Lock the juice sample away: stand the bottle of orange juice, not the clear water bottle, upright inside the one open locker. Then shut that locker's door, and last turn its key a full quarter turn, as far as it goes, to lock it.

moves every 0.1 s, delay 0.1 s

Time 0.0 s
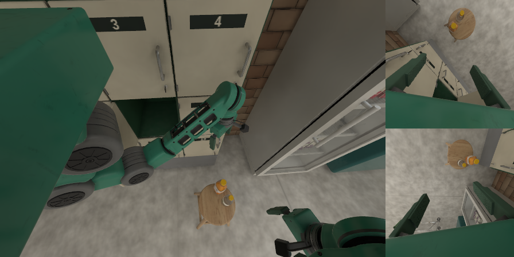C554 R566625245503600507462494592104e488591192 L531633329506600498429502429104e451608290 E586554

hold
R500504498499500501500
R500509494499500502500 L500499500
R500519487497501504500 L500497500501500499500
R500530479496501506500 L501495500
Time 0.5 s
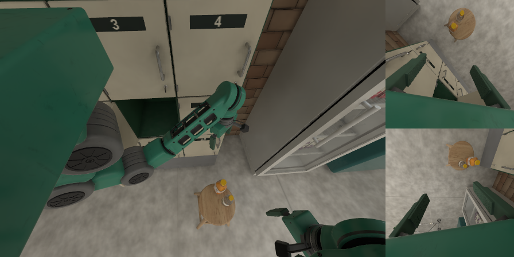C554 R566627243501600506462495593104e489591192 L531633329506600498429503429104e451608290 E586554

R499540472495501508500 L501494500501500498500
R498544468494501509500 L501492501501500498500
R496546466493501509500 L501493501501500498500
R495545466493501509500 L501492501501500498500
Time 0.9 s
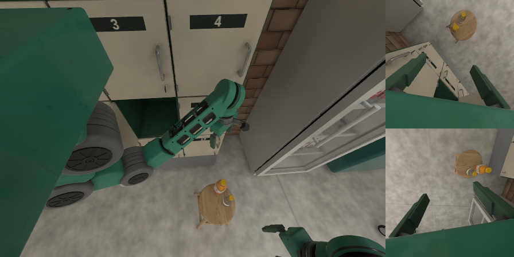C554 R566642233491600499464497593104e489595189 L532630330508600499430505429104e451608290 E586554

R493545464494501509500 L501493500501500498500
R491543464494502509500 L501493500501500498500
R489543463494502509500 L501492500501500498500
R488541463494501509500 L501492501501500498500
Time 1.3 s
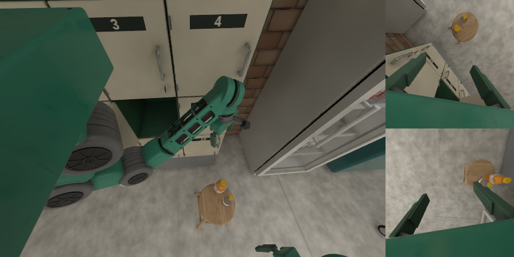C554 R563660218478597491466501594104e490599186 L532627330511599501430508429104e451608290 E586554

R486540462495501509500 L501492501501500498500
R485538461495501509500 L501493501501500498500
R483537461494501509500 L501492500501500498500
R482537461494500509500 L501492501501500498500
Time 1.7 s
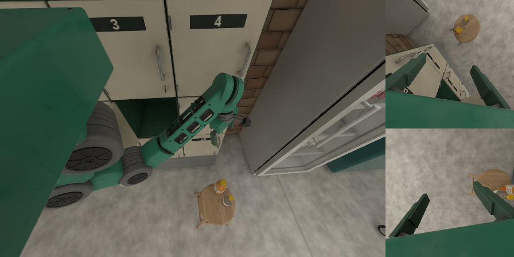C554 R556679200463591483467504594104e491603182 L533624330514599502430512430104e451607290 E586554

R480535461495500509500 L501492501501500497500
R479533459495500509500 L501493500501500497500
R477532458494500509500 L501493500501500498500
R476531459495500509500 L501493500501500499500
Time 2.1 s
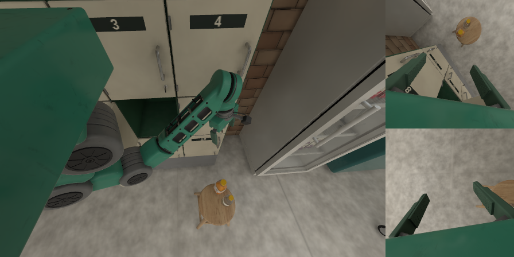C554 R547694184451584477467507594104e492607179 L533620330518598504431516430104e451608290 E586554

R474529459495500510500 L501492501502500498500
R473526458495499510500 L501492500
R472524457495499510500 L501492500501500498500
R470522457496499510500 L501493501501500498500
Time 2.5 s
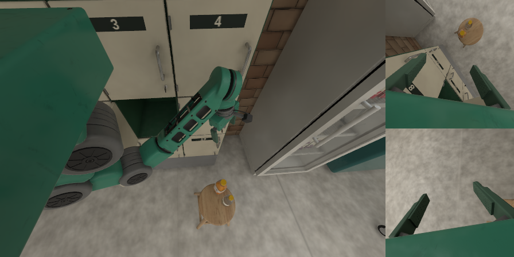C554 R536706166439574471465508593104e493611175 L534617330520598506431519430104e451607290 E586554

R469520457496499511500 L501493501501500498500
R468517457496498512500 L501492500501500498500
R467514456497498512500 L501492500501500497500
R465512456498498512500 L501493500501500498500
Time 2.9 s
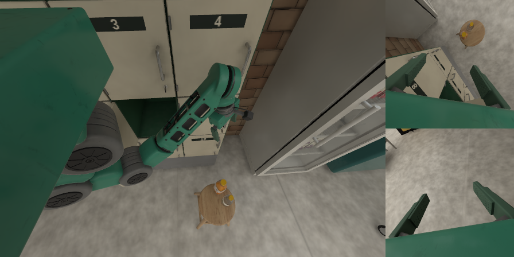C554 R525713150430563467463508593104e496614170 L534614331523597507432521430104e451607290 E586554

R465509458498499513500 L501493501501500498500
R467505461498499513500 L501493501501500498500
R475502470499499510500 L501494501
R483501480500499507500 L500496500501500499500
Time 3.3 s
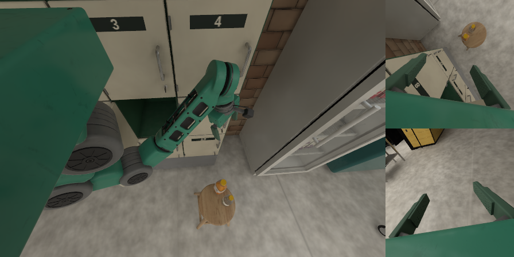C554 R509717131419546464461502592104e497617164 L534611331527596508432525431104e451607290 E586554

R491500489
R497499496500499501500
Re477523504
hold
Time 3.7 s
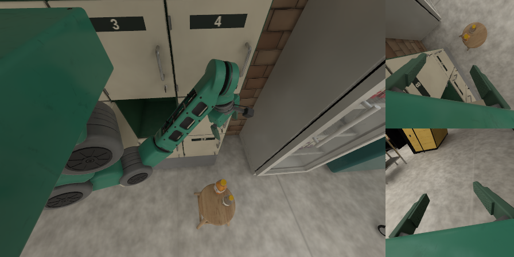C554 R505717127417543464460500592104e497618161 L534610331527596509433526431104e451607290 E586554

Re479523503
hold
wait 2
B500500503
B500499508
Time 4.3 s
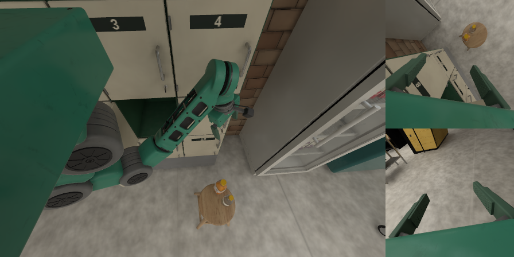C554 R505717127417543464460500592104e497618161 L534610331527596509433526431104e451607290 E586554

B500498514
B501498519
B501497524
B501497529
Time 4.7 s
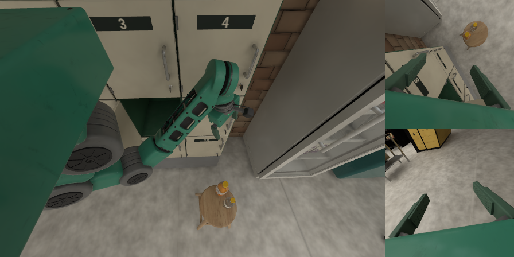C554 R505717127417543464460500592104e496618161 L534610331527596509433526431104e451607290 E586554

B501496534
B501496539
B501495544
B501495548
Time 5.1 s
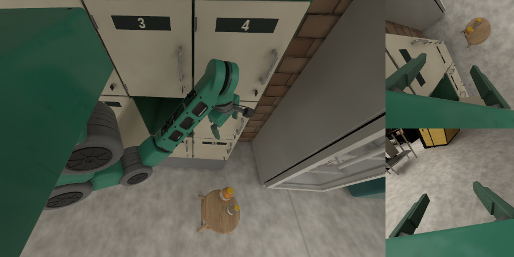C554 R505717127417543464460500591104e496618161 L534610331527596509433526431104e452608290 E586554

B502494552
B502494556
B502493561
B502493564
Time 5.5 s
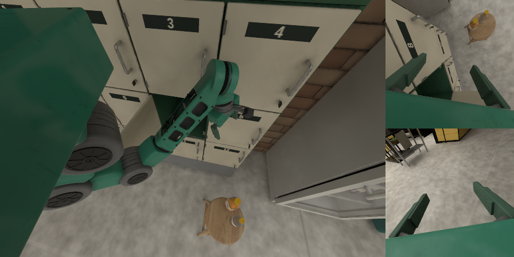C554 R505717127417543463460500591104e495618161 L534610331528596509433526431104e452608290 E586554

L500500500 B502492568
B502492571
B502492574
B503492576
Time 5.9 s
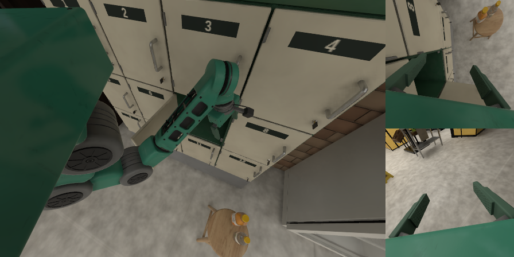C554 R505717127417543463460500591104e495618161 L534610331528596509433526431104e452608290 E586554

B503491578
B503491580
B503491582
B503491585
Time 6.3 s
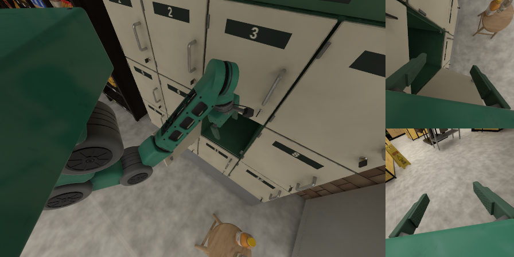C554 R505717127417543463460500591104e495618161 L534610331528596509433526431104e453608290 E586554

B503491586
B503490586
B503490586
B503491586
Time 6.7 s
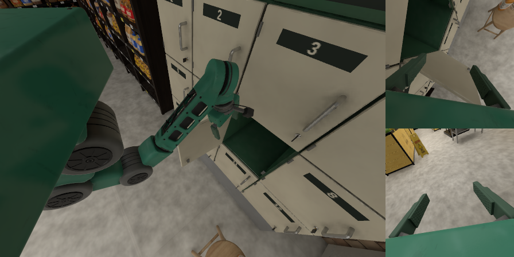C554 R505717127417543463460500591104e494618160 L534610331528596509433526431104e453608290 E586554

B503491586
B502491584
B502491584
B503491582
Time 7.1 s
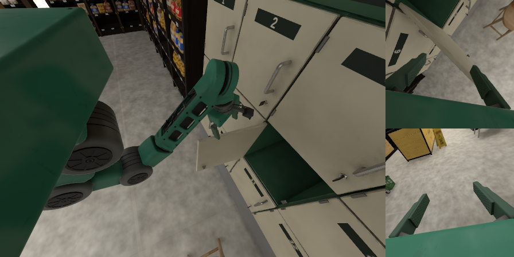C554 R505717127417543463460500591104e495618160 L534610331528596509433526431104e453608290 E586554

B503491581
B503491580
B502491577
B502492573
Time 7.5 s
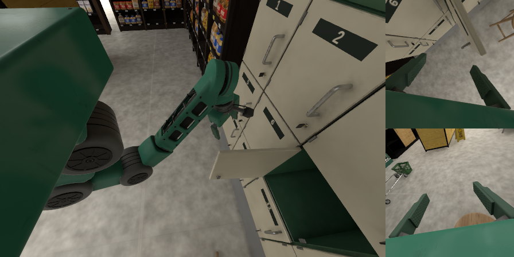C554 R505717127417543463460500591104e495618161 L534610331528596509433526431104e452608290 E586554

B502492570
B503492567
B502493565
B502494562
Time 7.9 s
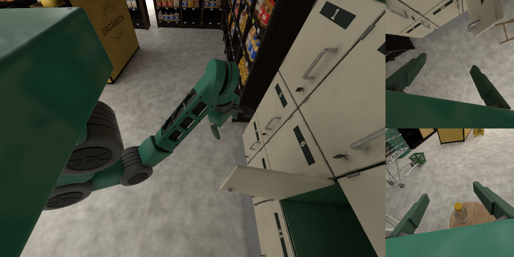C554 R505717127417543463460500591104e497618161 L534610331528596509433526431104e451608290 E586554

B502494558
B502494553
B501494549
B501495544
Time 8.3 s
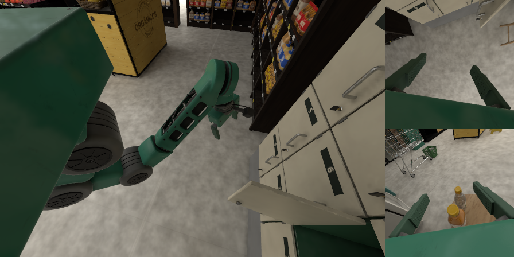C554 R505717127417543463460500591104e495618161 L534610331528596509433526431104e452608290 E586554

B501496539
B501496534
B501496530
B501497525
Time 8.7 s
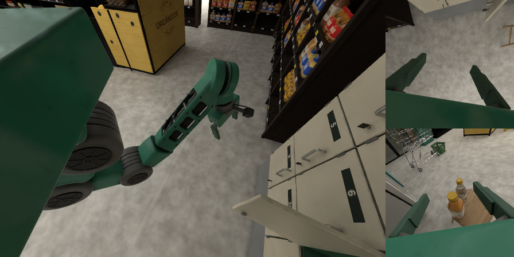C554 R505717127417543464460500591104e496618161 L534610331528596509433526431104e451608290 E586554

B501498519
B500499513
B500499509
hold
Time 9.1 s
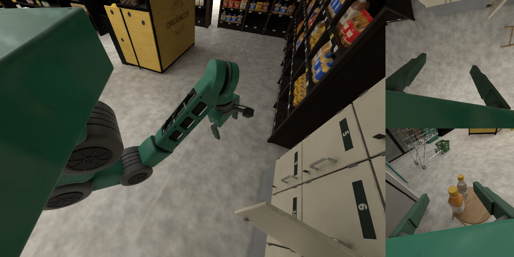C554 R505717127417543464460500591104e497618161 L534610331527596509433526431104e451607290 E586554

hold
hold
hold
hold
R500503500e500503500 L500503500e500503500
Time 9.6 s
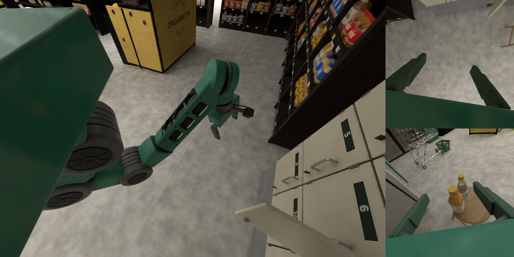C554 R505717127417543464460500592104e497618161 L534610331527596509433526431104e451607290 E586554

R500509500e500509500 L500509500e500509500
R500515500e500516500 L500516500e500516500
R500521500e501520500 L500521500e500521500
R500526500e502524500 L500526500e499525500
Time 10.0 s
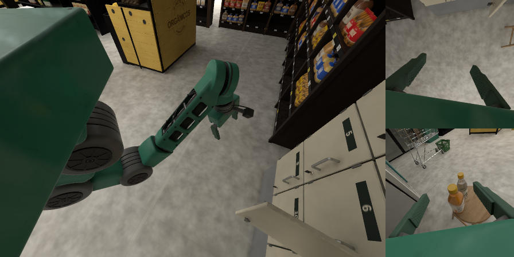C554 R505717127417543464460500592104e497619161 L534611331527596509433526431104e451608290 E586554

R500529500e503526500 L500528500e499527500
R501527500e502526500 L500527500e499526500
R501523500e500524500 L500523500e500523500
R501522500e499522500 L500522500e500522500
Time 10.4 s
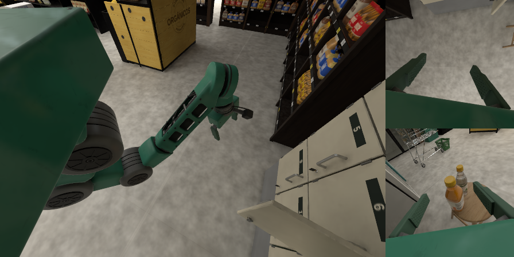C554 R505719127417542464460500592104e498619161 L534612331527596509433526431104e451609290 E586554

R500522500e499522500 L500522500e500522500
R500522500e499522500 L500522500e500522500
R500521500e499521500 L500521500e500521500
R500521500e500521500 L500521500e500521500
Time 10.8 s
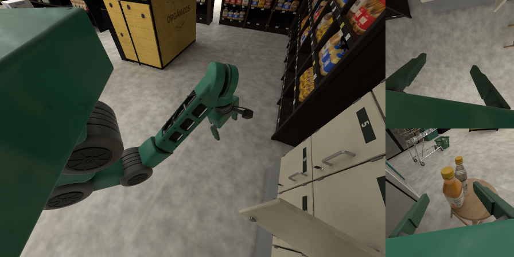C554 R505719127417543464460500591104e498619161 L534612331527596509433526431104e451609290 E586554

R500521500e500521500 L500521500e500522500
R500522500e500521500 L500521500e500522500
R500521500e500521500 L500521500e500521500
R500521500e500521500 L500522500e500521500
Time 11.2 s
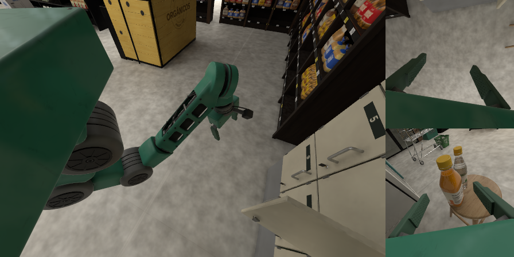C554 R505719127417543464460500592104e498619161 L534612331527596509433526431104e451609290 E586554

R500519500e499520500 L500519500e500520500
R500515500e498518500 L500514500e501516501
R500508500e497511500 L500507500e501509501
hold
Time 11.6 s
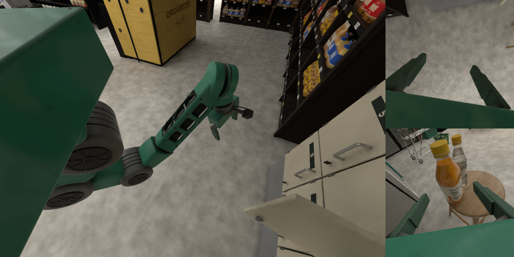C554 R505718127417543464460500592104e497619161 L534611331527596509433526431104e451609290 E586554

hold
hold
hold
R500500500 E498500
E488501
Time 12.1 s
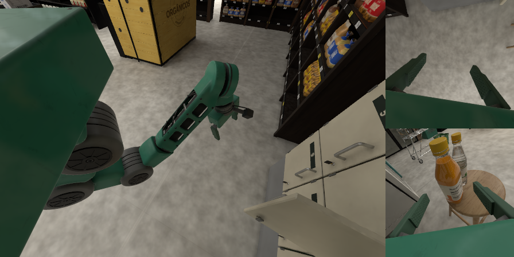C554 R505718127417543464460500592104e497620161 L534611331527596509433526431104e451609290 E586554

E469503
E444505
E417507
E392509
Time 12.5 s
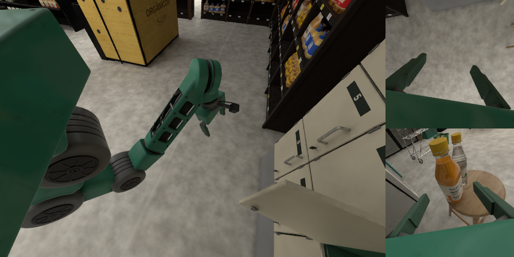C555 R521718129424543451446500584104e507619162 L519611335526596513444526421104e443608282 E577555

E370511
E353513
E338514
E328515
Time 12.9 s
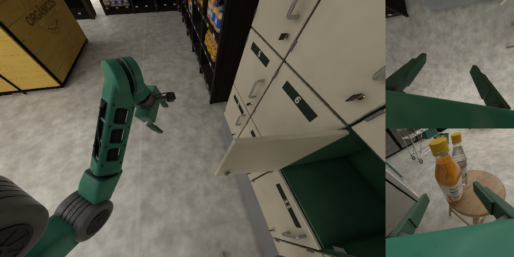C557 R566717152455543422413500550104e538619174 L469610333517596524486526404104e426608251 E550557

E323516
E324516
E329515
E340514
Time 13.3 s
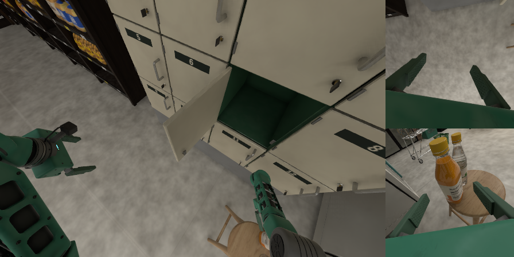C562 R604716231529543414405500468104e569617225 L403609277493596528563526427104e437606191 E501562

E355513
E373511
E396509
E422507
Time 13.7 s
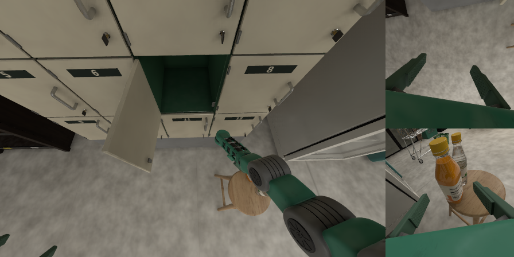C565 R589715288571543443437500422104e563617265 L395608220479596520592526472104e470606165 E468564

E449504
hold
hold
hold
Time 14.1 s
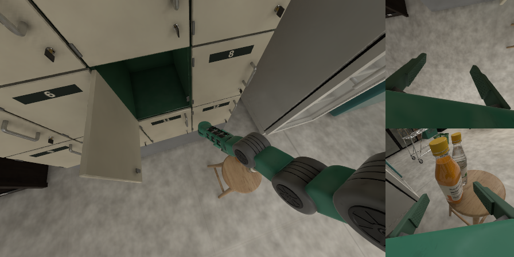C566 R570715312584543466462500408104e552616282 L403608192474596513597526499104e490605160 E452566

hold
hold
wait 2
R505503498e505505494
R512506495e511510488
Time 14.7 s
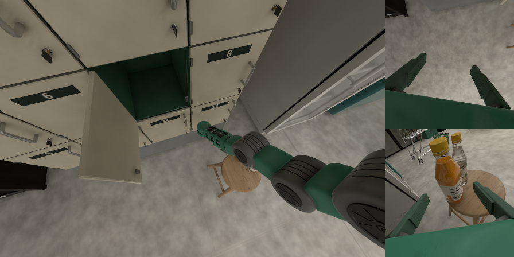C566 R570715312584543466463500407104e551616282 L403608191474596513597526500104e491605160 E452566

R522511489e518516481
R530514486e521516478
R535517484e521514480
R536517485e519511483
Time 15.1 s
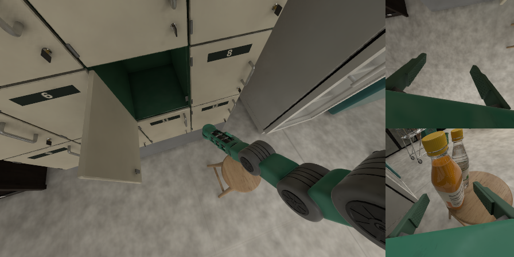C566 R580719308584543466462500407104e558621275 L403608191474596513597526500104e491605160 E452566

R532516486e515509486
R528514488e512507488
R522511491e509505491
R516508494e506504494
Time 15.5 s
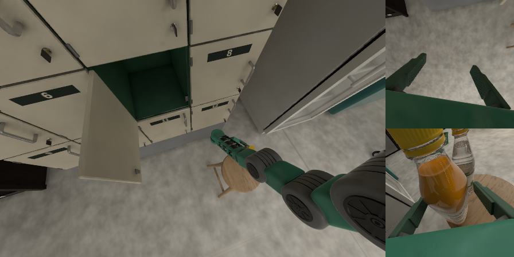C566 R592725302584543466462500407104e564625269 L403608191474596513597526500104e491605160 E452566

R510505497e504502496
R506503498e502501498
Re501500499
hold
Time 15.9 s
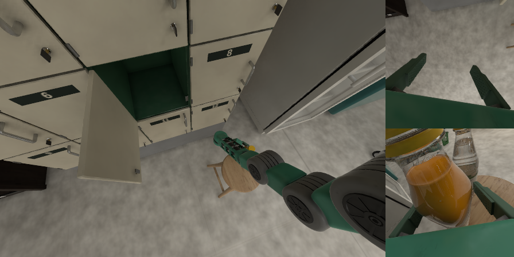C566 R597727301584543466462500407104e566626268 L403607191474596513597526500104e491605160 E452566

hold
R500501500500500500460
R500501500500500500460
R500500500500500500460
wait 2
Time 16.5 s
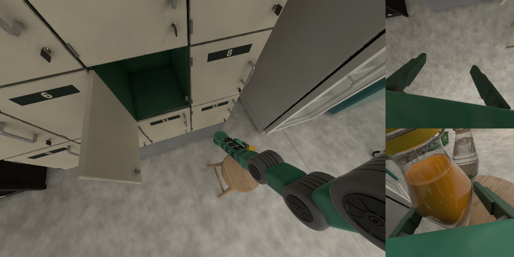C566 R597728300584543466462500407104e566626268 L403607191474596513597526500104e491605160 E452566

R500500500500500500460
R500500500500500500460
R500500499500500500460
R500500499500500500490
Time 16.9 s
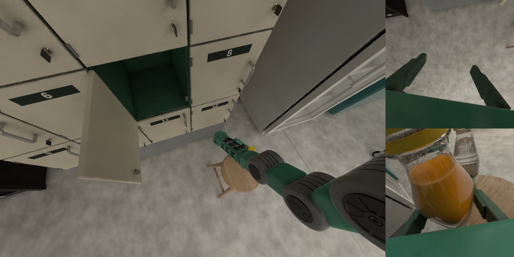C566 R597727301584543466463500407081e566626268 L404607191474596513597526500104e491605160 E452566

R500500499500500500490
R499499499500500500490
R499496499
R499490501
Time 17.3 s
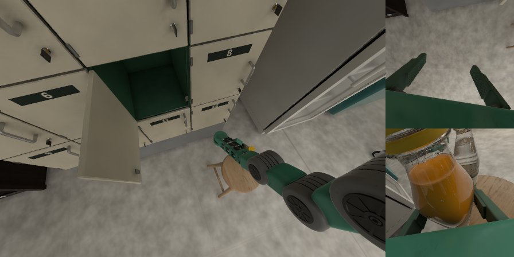C566 R597727300584543466463500407081e567626267 L403607191474596513597526500104e491605160 E452566

R499480504
R497471506500499499500
R493462506500498499500e507491480
R487460507500495499500
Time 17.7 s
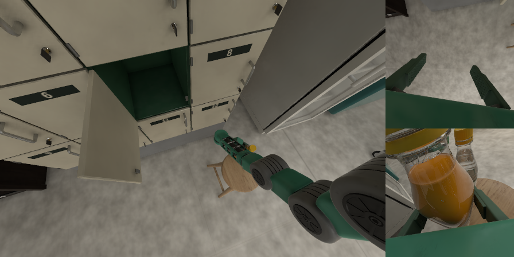C566 R596722301584543467463500407081e568624263 L403607191474596513597526500104e491605160 E452566

R481463510500491500500
R474467512500487499500
R468470514500484499500
R464472515500481499500
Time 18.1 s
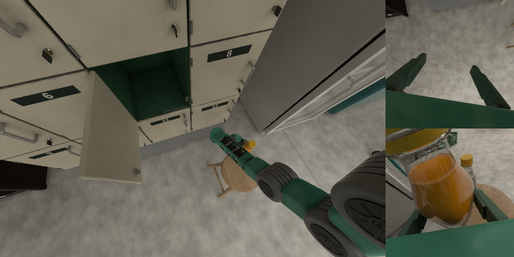C566 R590708304587543475473500404081e571620255 L403608191474596513597526500104e491605160 E452566

R463473516500481500500
R462473516500481500500
R462473516500481500500
R461473516500480499500
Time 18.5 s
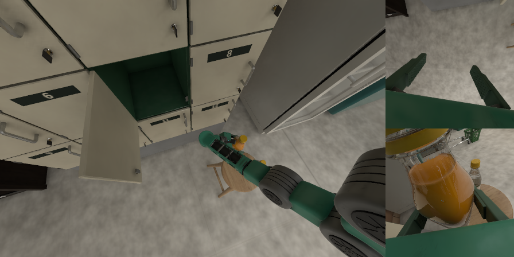C566 R575697310590543499499500400081e570616251 L403608191474596513597526500104e491605160 E452566

R461472515500480500500
R461473515500481500500
R460472515501481500500
R459473515501481500500
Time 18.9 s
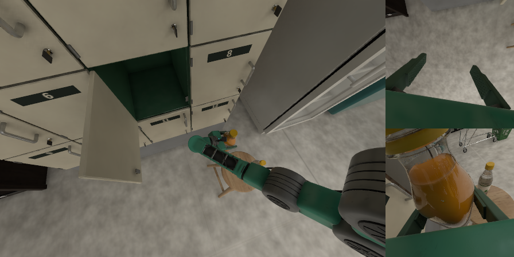C566 R559686316587543525528499404081e570613250 L403608191474596513597526500104e491605160 E452566

R459473515500480500500
R459473514500480500500
R459474514500481500500
R459476514500481500500
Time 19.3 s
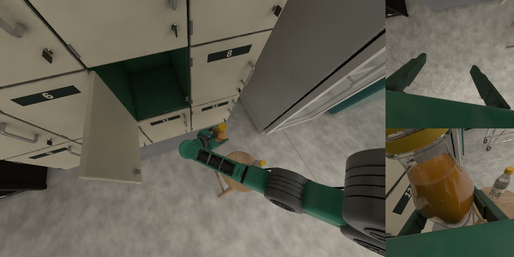C566 R540674322575543551557500418081e570610249 L403608191474596513597526500104e491605160 E452566

R458478513500481500500
R458481512500480500500
R457483512500480500500
R457484512500481500500
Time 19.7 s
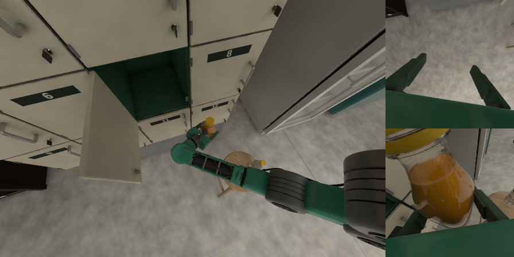C566 R525666327560543567575499434081e569610248 L403608191474596513597526500104e491605160 E452566

R456483513501480501500
R456484512500480501500
R456484511500480500500
R456484511500480500500
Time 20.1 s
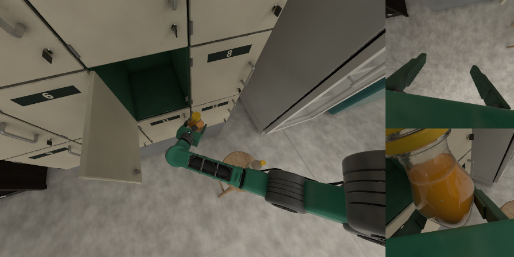C566 R505660332536543583592500461081e569610248 L403608191474596513597526500104e491605160 E452566

R456483511500480501500
R456483510500480501500
R456483509500480500500
R455483509500480500500e495496502
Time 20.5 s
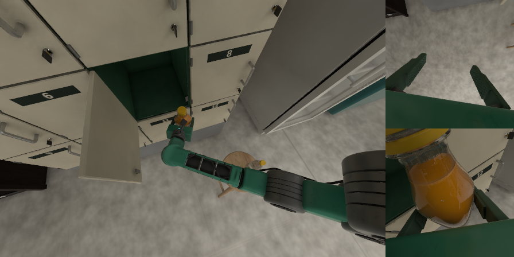C566 R487654336511543590599499488081e568610248 L404608191474596513597526500104e491605160 E452566

R455483510500480501500e494496503
R458483509500481501500e494497503
R462484507500483501500e494498503
R470486505500486501500e495497503
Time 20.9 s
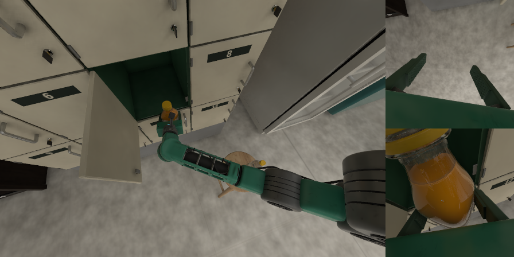C566 R469649340485543589599499517081e565609250 L403609191474596513597526500104e491606160 E452566

R479489504500491500500e496498503
R489493503500495500500e497499502
R495496502e499499501
Re500499500
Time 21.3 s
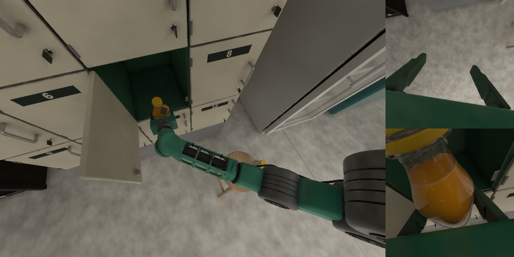C566 R460645341473543586595499530081e563608251 L404608191474596513597526500104e491606160 E452566

hold
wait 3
R499497502
hold
hold
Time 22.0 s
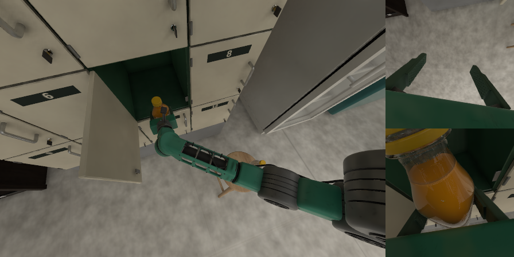C566 R459645342472543586595500531081e563608251 L404608191474596513597526500104e491606160 E452566

hold
hold
R498498506e498506501
R496498513e494506504
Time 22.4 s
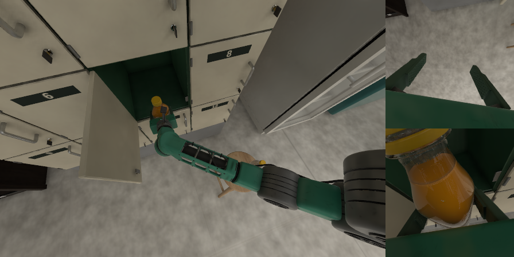C566 R459645342472543586595500531081e563608251 L404608191474596513597526500104e491606160 E452566

R492499524e487503509
R489499532e482497513
R488501538
R487500540501499501500
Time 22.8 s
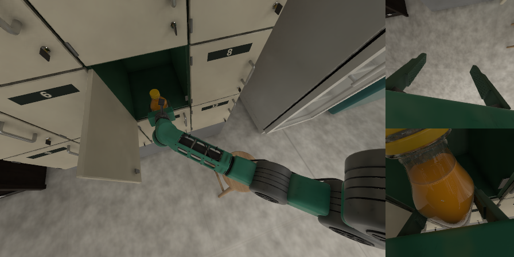C566 R455645353472543586595500531081e558608254 L404607191474596513597526500104e491604160 E452566

R487500540
R487500540
R486500540
R487501539
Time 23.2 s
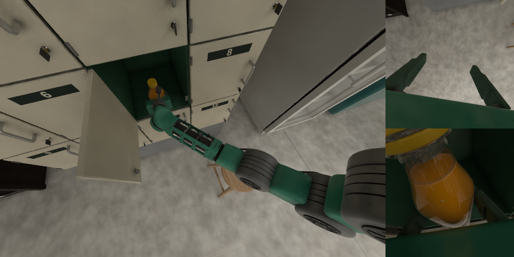C566 R450646370472542586595500531081e548606263 L404607191474596513597526500104e491604160 E452566

R488502535
R490503530
R493505521
R496506512
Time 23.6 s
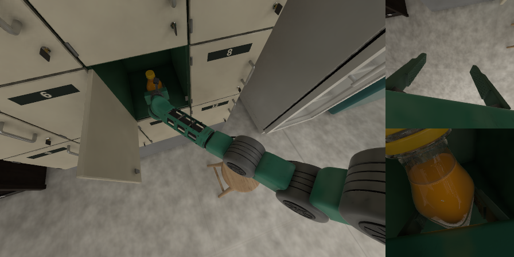C566 R446648382472542586595500531081e539603273 L404607191474596513597526500104e491604160 E452566

R497507505
R498506502
R499503501
R500501501
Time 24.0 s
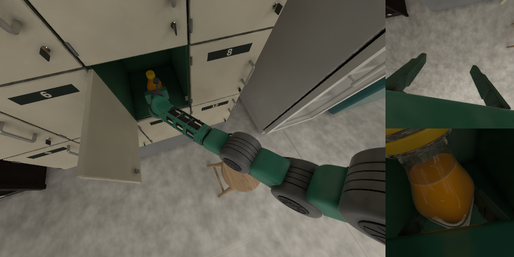C566 R445652386471542586595500532081e536602276 L404607191474596513597526500104e491604160 E452566

hold
hold
R499501501500500500523
hold
hold
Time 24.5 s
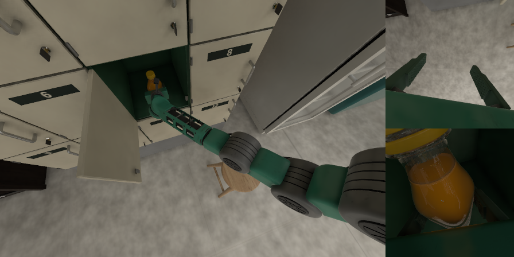C566 R445652386471542586595500532081e536602276 L404607191474596513597526500104e491604160 E452566

R500500500
R501501499
R502503499500500500500
R501502499
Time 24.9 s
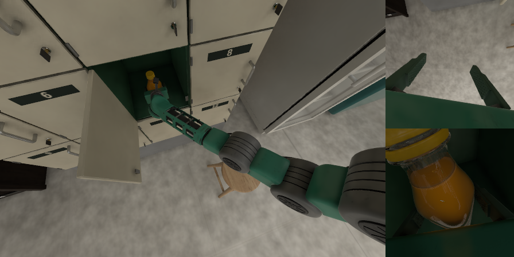C566 R445651386471542586595500532097e536602276 L403607191474596513597526500104e491604160 E452566

R500500499
R501499496
R503499492 L500500501
R506499484 L498502505501500500500
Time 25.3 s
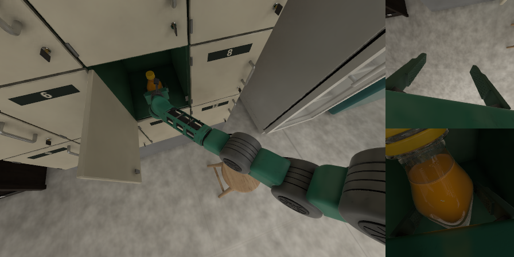C566 R445651385471542586595500532104e537603275 L403607191474596513597526500104e491604160 E452566

R508499477 L495504512502500499500
R510498469 L490507524503499498500
R512497464 L486509534504499496500
R514497458 L483511542505499495500e474501513
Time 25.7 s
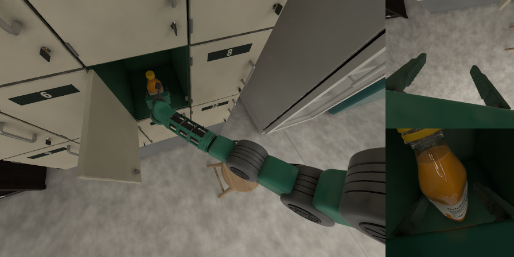C566 R448651376471542586595500532104e542605269 L401609196476596515597524501104e487606161 E452566

R516497454 L483512546506498494500
R519497452 L484513549506498493500
R523498454501501500500 L486513549506498492500
R530498460502501501500 L487512549505498491500
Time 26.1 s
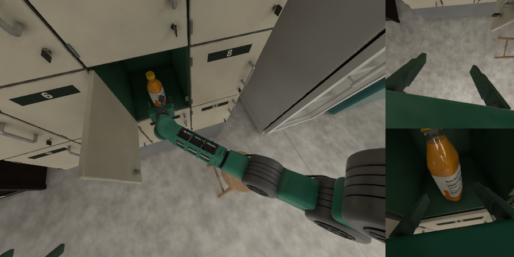C566 R455650357471542586595500532104e555609257 L395615215484596522599515505104e475606168 E452566

R538500468503500501500 L489511549504498490500
R547502476504500501500 L491511550503498490500
R553503480505500501500 L493511551503498489500
R555504482505500502500e551506475 L495510551502498489500e475484524
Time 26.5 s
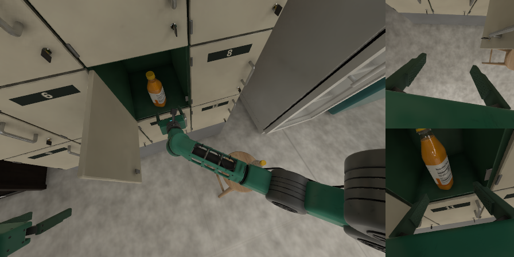C566 R470650343471539587595500532104e573610247 L390619235498596526600500508104e463604177 E452566

R555504483505501502500e552508474 L496509551502498489500e478479526
R555504483506501502500e529505485 L497509551501498489500e477481527
R555503483506500501500 L499508551500498489500
R556504483506499502500 L501507552499498490500
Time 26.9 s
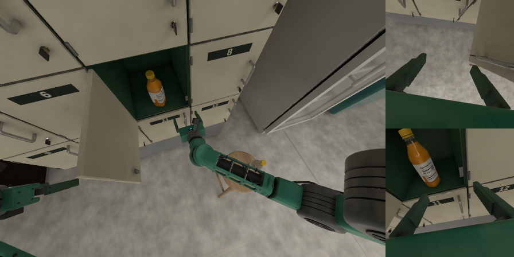C566 R492650335471532590595500531104e593609237 L388623256514595528598483511104e453595188 E452566

R557503483505500502500 L504507550499498490500
R551504485505501501500 L505506547499499492500
R544503486505501501500 L504504543499499495500
R531503490 L504502532500499497500
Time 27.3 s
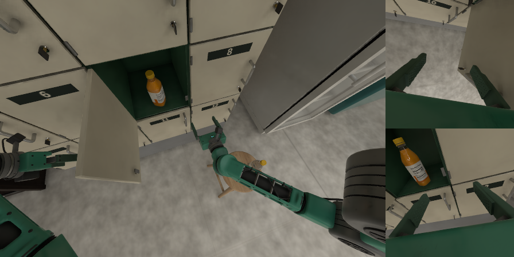C566 R515651328469525592595500532104e613610224 L390625277527593525594469513104e444584201 E452566

R519501494502500501500 L503502519
R510501497 L501501509
R505501499 L500500504
hold
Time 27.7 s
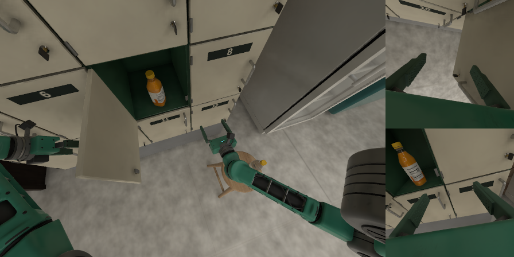C566 R524651325469522592595500532104e619608217 L391626286530592525593466514104e442578207 E452566

hold
hold
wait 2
R500501499
hold
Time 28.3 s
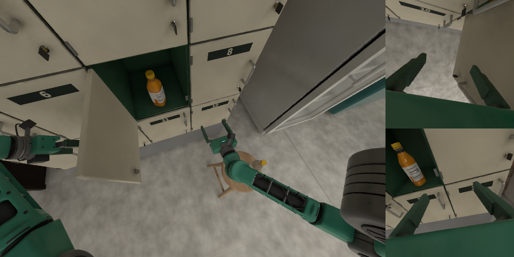C566 R524651325469522593595500532104e619608217 L391626287529592526593466514104e442579207 E452566

hold
R501500500
hold
hold
R500500500501500500460 L506500502
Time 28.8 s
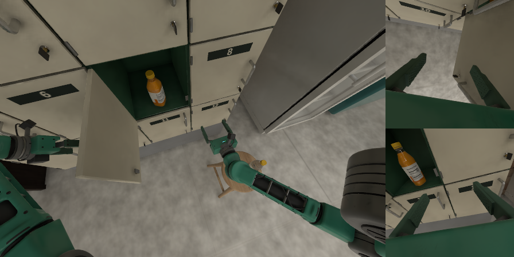C566 R525652324469522593595500532104e620608217 L391626286529592526593466514104e442579207 E452566

R500500500501500500460 L513499503
R500500500500500500460 L524499505
L532499507
L536499508
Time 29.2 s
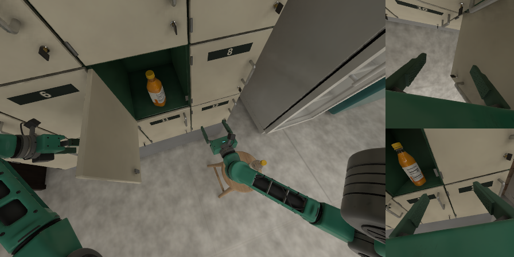C566 R525652324469521593595500532104e620608217 L396626288529592526593466514104e446582207 E452566

L534499507500499500500
L531499505500496500500
L529500504501494501500
R500500500500500500460 L534500504502491501500
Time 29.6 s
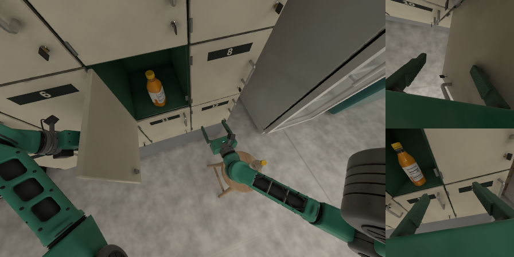C566 R524652324469521593595500532097e620608217 L410625290528592527593467516103e454591205 E452566

R501500500500500500460 L538501505503487502500
R501500500500500500460 L542501508503485503500
R501500499500500500460 L544501512503484504500
R500500500500500500468 L543500517503483503500
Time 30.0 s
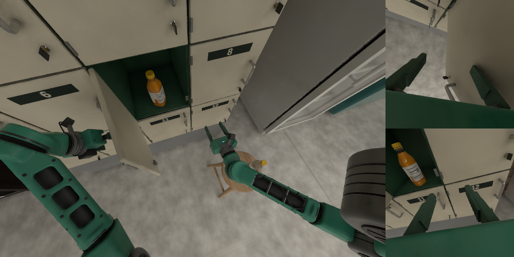C566 R524652324469521593595500532062e620608217 L425625293519592534590470531104e465603200 E452566

L540500520504483503500
L538500525504483504500
L536500528504483504500
L534500532504483503500
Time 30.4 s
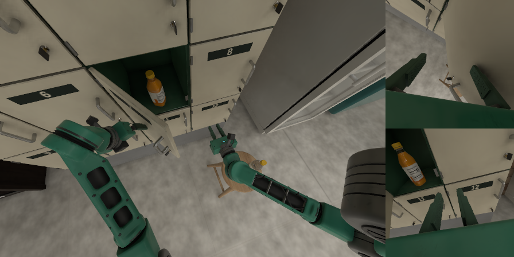C566 R524652324469521593595500532031e620608218 L440625299506591541583472549104e477610198 E452566

L530500535504483503500
L526500538504483504500
L523500541504483504500
L519500543504483504500
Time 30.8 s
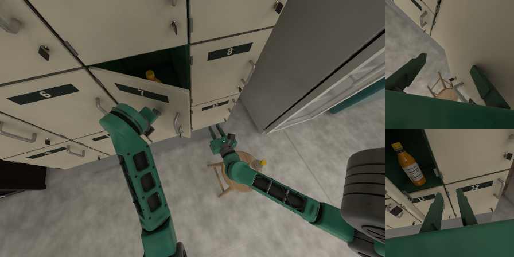C566 R524652324469521593595500531030e620608218 L455625315488588546567473569104e485611203 E452566

L515499544504484504500
L510499540504485503500
L506499535503487503500
L502500526502491502500
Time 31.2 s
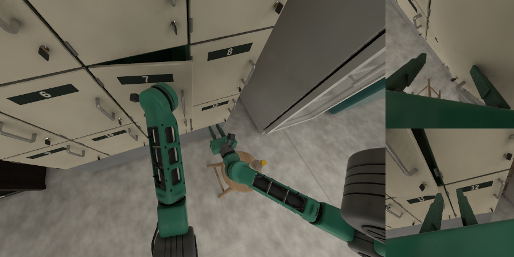C566 R524652324469521593595500531030e620608218 L462625332473585545551473582104e490604215 E452566

L500500519502494502500
L498501514502495502500
L498500512501496501500
L499500510501497501500
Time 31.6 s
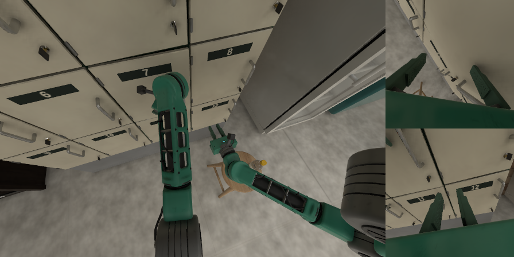C566 R524652324469521593595500531030e620608218 L462625341465583544542472586104e492597222 E452566

L499500506501498501500
R496501503501500500500 L498499499
R490501508502500500500e493513505 L495498494e499501498
R481503514503500501500e495510504 L492496484e497513488
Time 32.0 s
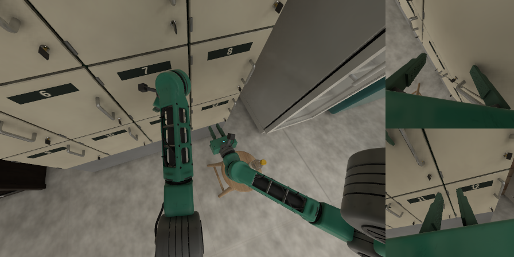C566 R524652325469521593595500531030e619609218 L462625343463582544540471587104e492595224 E452566

R474505517504500502500 L490495472
R466508521506501502500 L488494462
R460509525507501502500 L486492458
R458509527507500502500 L484490456
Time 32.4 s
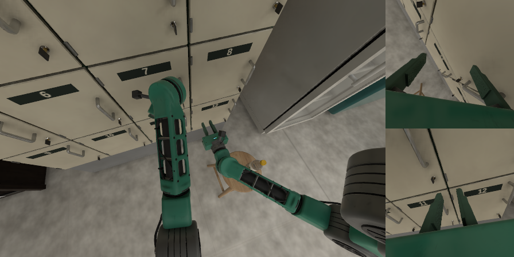C566 R516654330469516594595500531030e610617224 L459624335463582544540471587104e491603216 E452566

R459509527507500502500 L484491456
R464508524506500502500 L487493461
R470507520505500502500 L489494467
R480505514503500501500 L493495477499499499500
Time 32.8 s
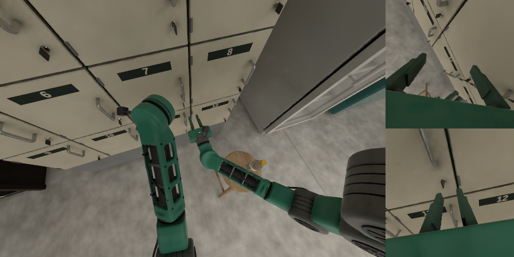C566 R497658343469504595595500531030e593627235 L452619316463581544540471587104e489611204 E452566

R488504508502500501500 L496497486
R495502504 L498499493
R498501502 L499500497
hold
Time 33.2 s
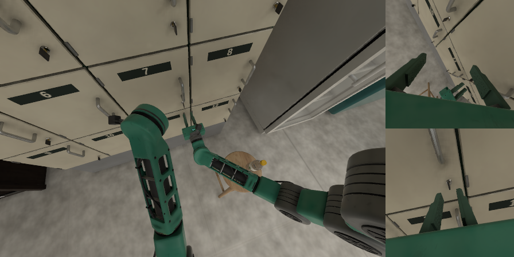C566 R491659347469499595595500531030e586630239 L450618309463582544539471587104e489613200 E452566

hold
hold
R498500503
R496500508
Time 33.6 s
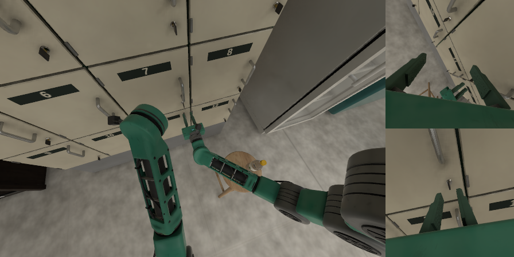C566 R491659347469499595595500531030e586630239 L450618308463582543539471587104e489613200 E452566

R494500516 L500500500
R492500522
R491500525
R491500525
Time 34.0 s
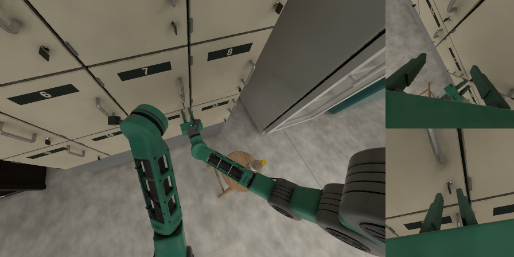C566 R488660355469499595595500531030e581630241 L450618308463582543539471587104e489613200 E452566

R493501521
R495501516499500500500
R497501510
R498500505
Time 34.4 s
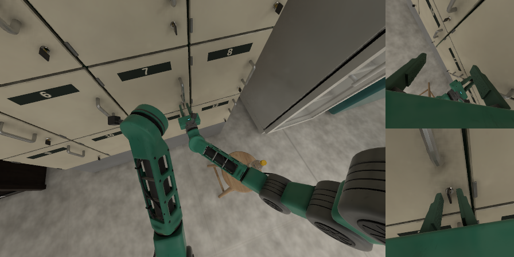C566 R485660363469500595595500531030e575631246 L450618308463582543539471587104e489613200 E452566

R499500502
hold
hold
R500500500500500500470
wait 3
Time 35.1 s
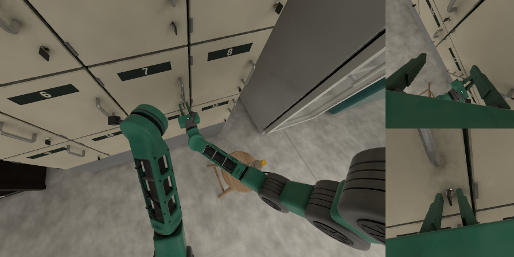C566 R485660364469500595595500531030e574631247 L450618308463582543539471587104e489613200 E452566

hold
hold
hold
hold
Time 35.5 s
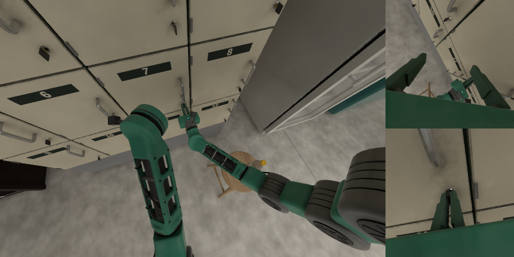C566 R485660364469500595595500531004e574631247 L450618308463582543539471587104e489613200 E452566

hold
hold
hold
R500500500498500506500
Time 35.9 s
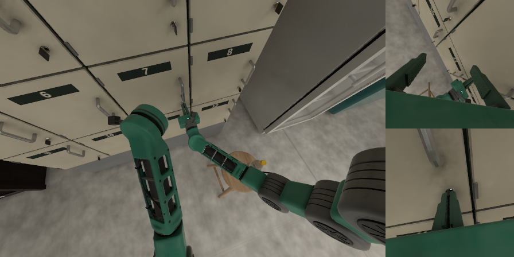C566 R485660364469500595595500531004e574631247 L450618308463582543539471587104e489613200 E452566

R500500500496500513500
R500500500492500523500
R500500500489500532500
R500500500487500539500
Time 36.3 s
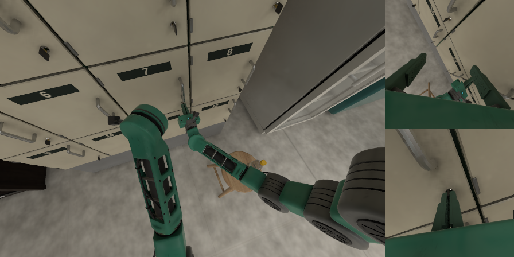C566 R485660364469500595592525530003e574631247 L450618308463582543539471587104e489613200 E452566

R500500500486500543500
R500500500485500545500
R501500500485500546500
R501500500486500543500
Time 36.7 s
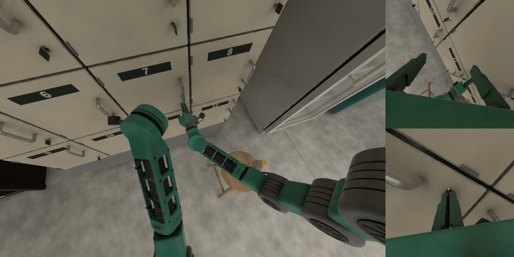C566 R485660364469500595558579519003e575632246 L450618308463582543539471587104e489613200 E452566

R501501500487500539500
R501501500489500532500
R501501500492500524500
R501501500495500516500
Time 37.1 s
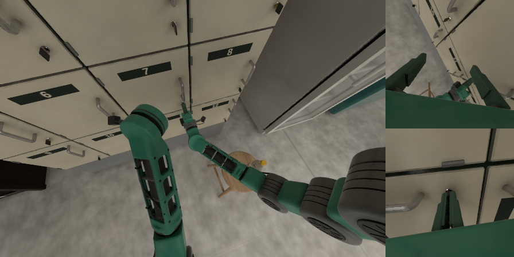C566 R485659364469500595510599503003e575633246 L450618308463582543539471587104e489613200 E452566

R501501500496500511500
hold
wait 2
R501501500499500502540
R501501500499500502540
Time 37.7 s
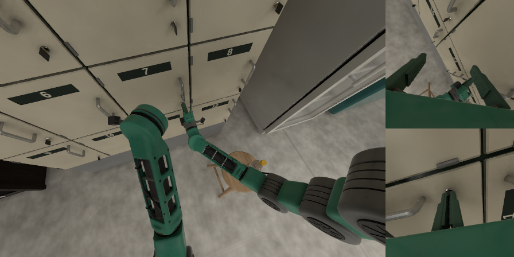C566 R485659364469500595499600500004e575633246 L450618308463582543539471587104e489613200 E452566

R501501500499500502540
R500501500500500501540
R500499500500500501540
R499499500500500500540
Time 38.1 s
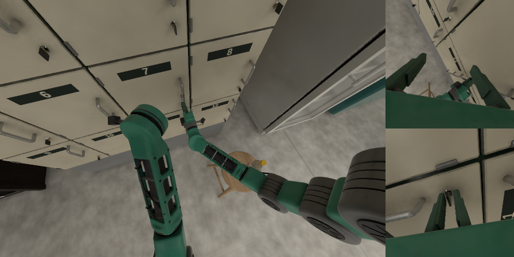C566 R485660364469500595498600499023e575633246 L450618308463582543539471587104e489613200 E452566

R500499500500500500538
hold
R501500496
R503500491
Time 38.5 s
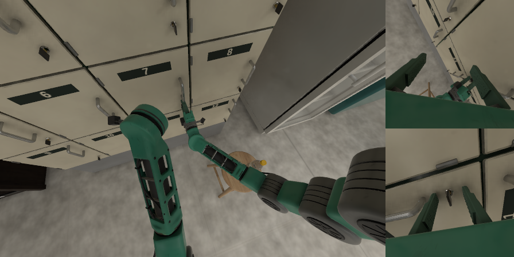C566 R485660364469500595497600499059e575633246 L450618308463582543539471587104e489613200 E452566

R506500482
R509500473
R512501464
R514500458
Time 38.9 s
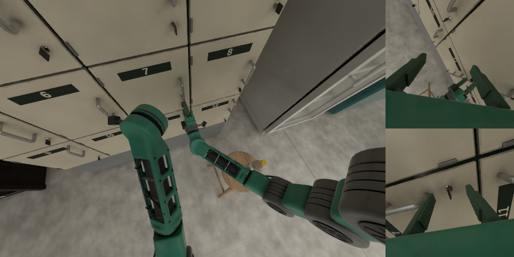C566 R487659357469500595497600499070e580633242 L450618308463582543539471587104e489613200 E452566

R515500455
R514500457
R511500467
R507499479
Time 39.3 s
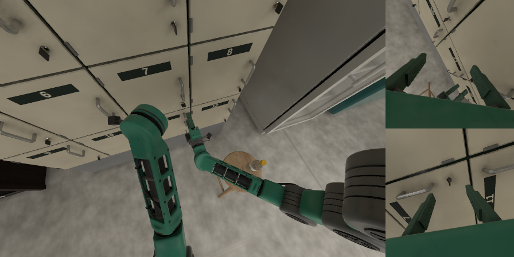C566 R493660338469501595498600499070e592630237 L450618308463582543539471587104e489613200 E452566

R503499491
hold
R500500500
hold
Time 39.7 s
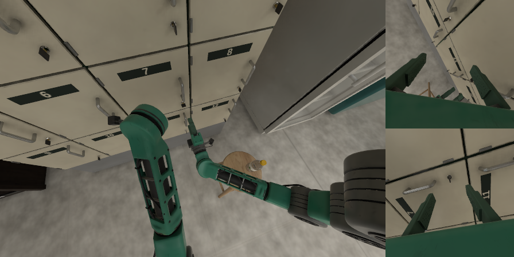C566 R495660333469500595497600499070e596629236 L450618308463582543539471587104e489613200 E452566

hold
hold
hold
hold
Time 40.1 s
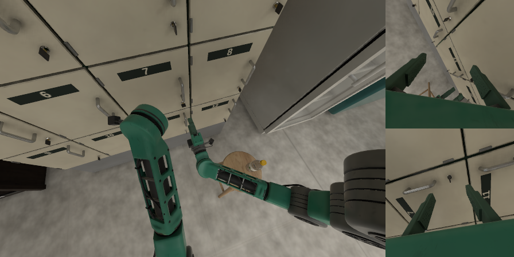C566 R495659333469500595497600499070e596629236 L450618308463582543539471587104e489613200 E452566

hold
hold
hold
hold
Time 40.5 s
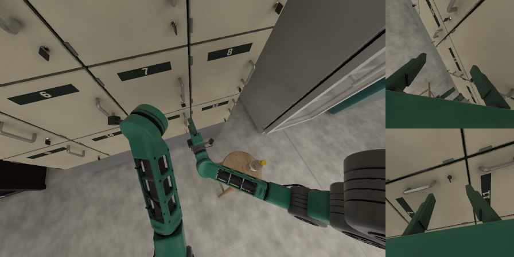C566 R495659333469500595497600499070e596629236 L450618308463582543539471587104e489613200 E452566

done
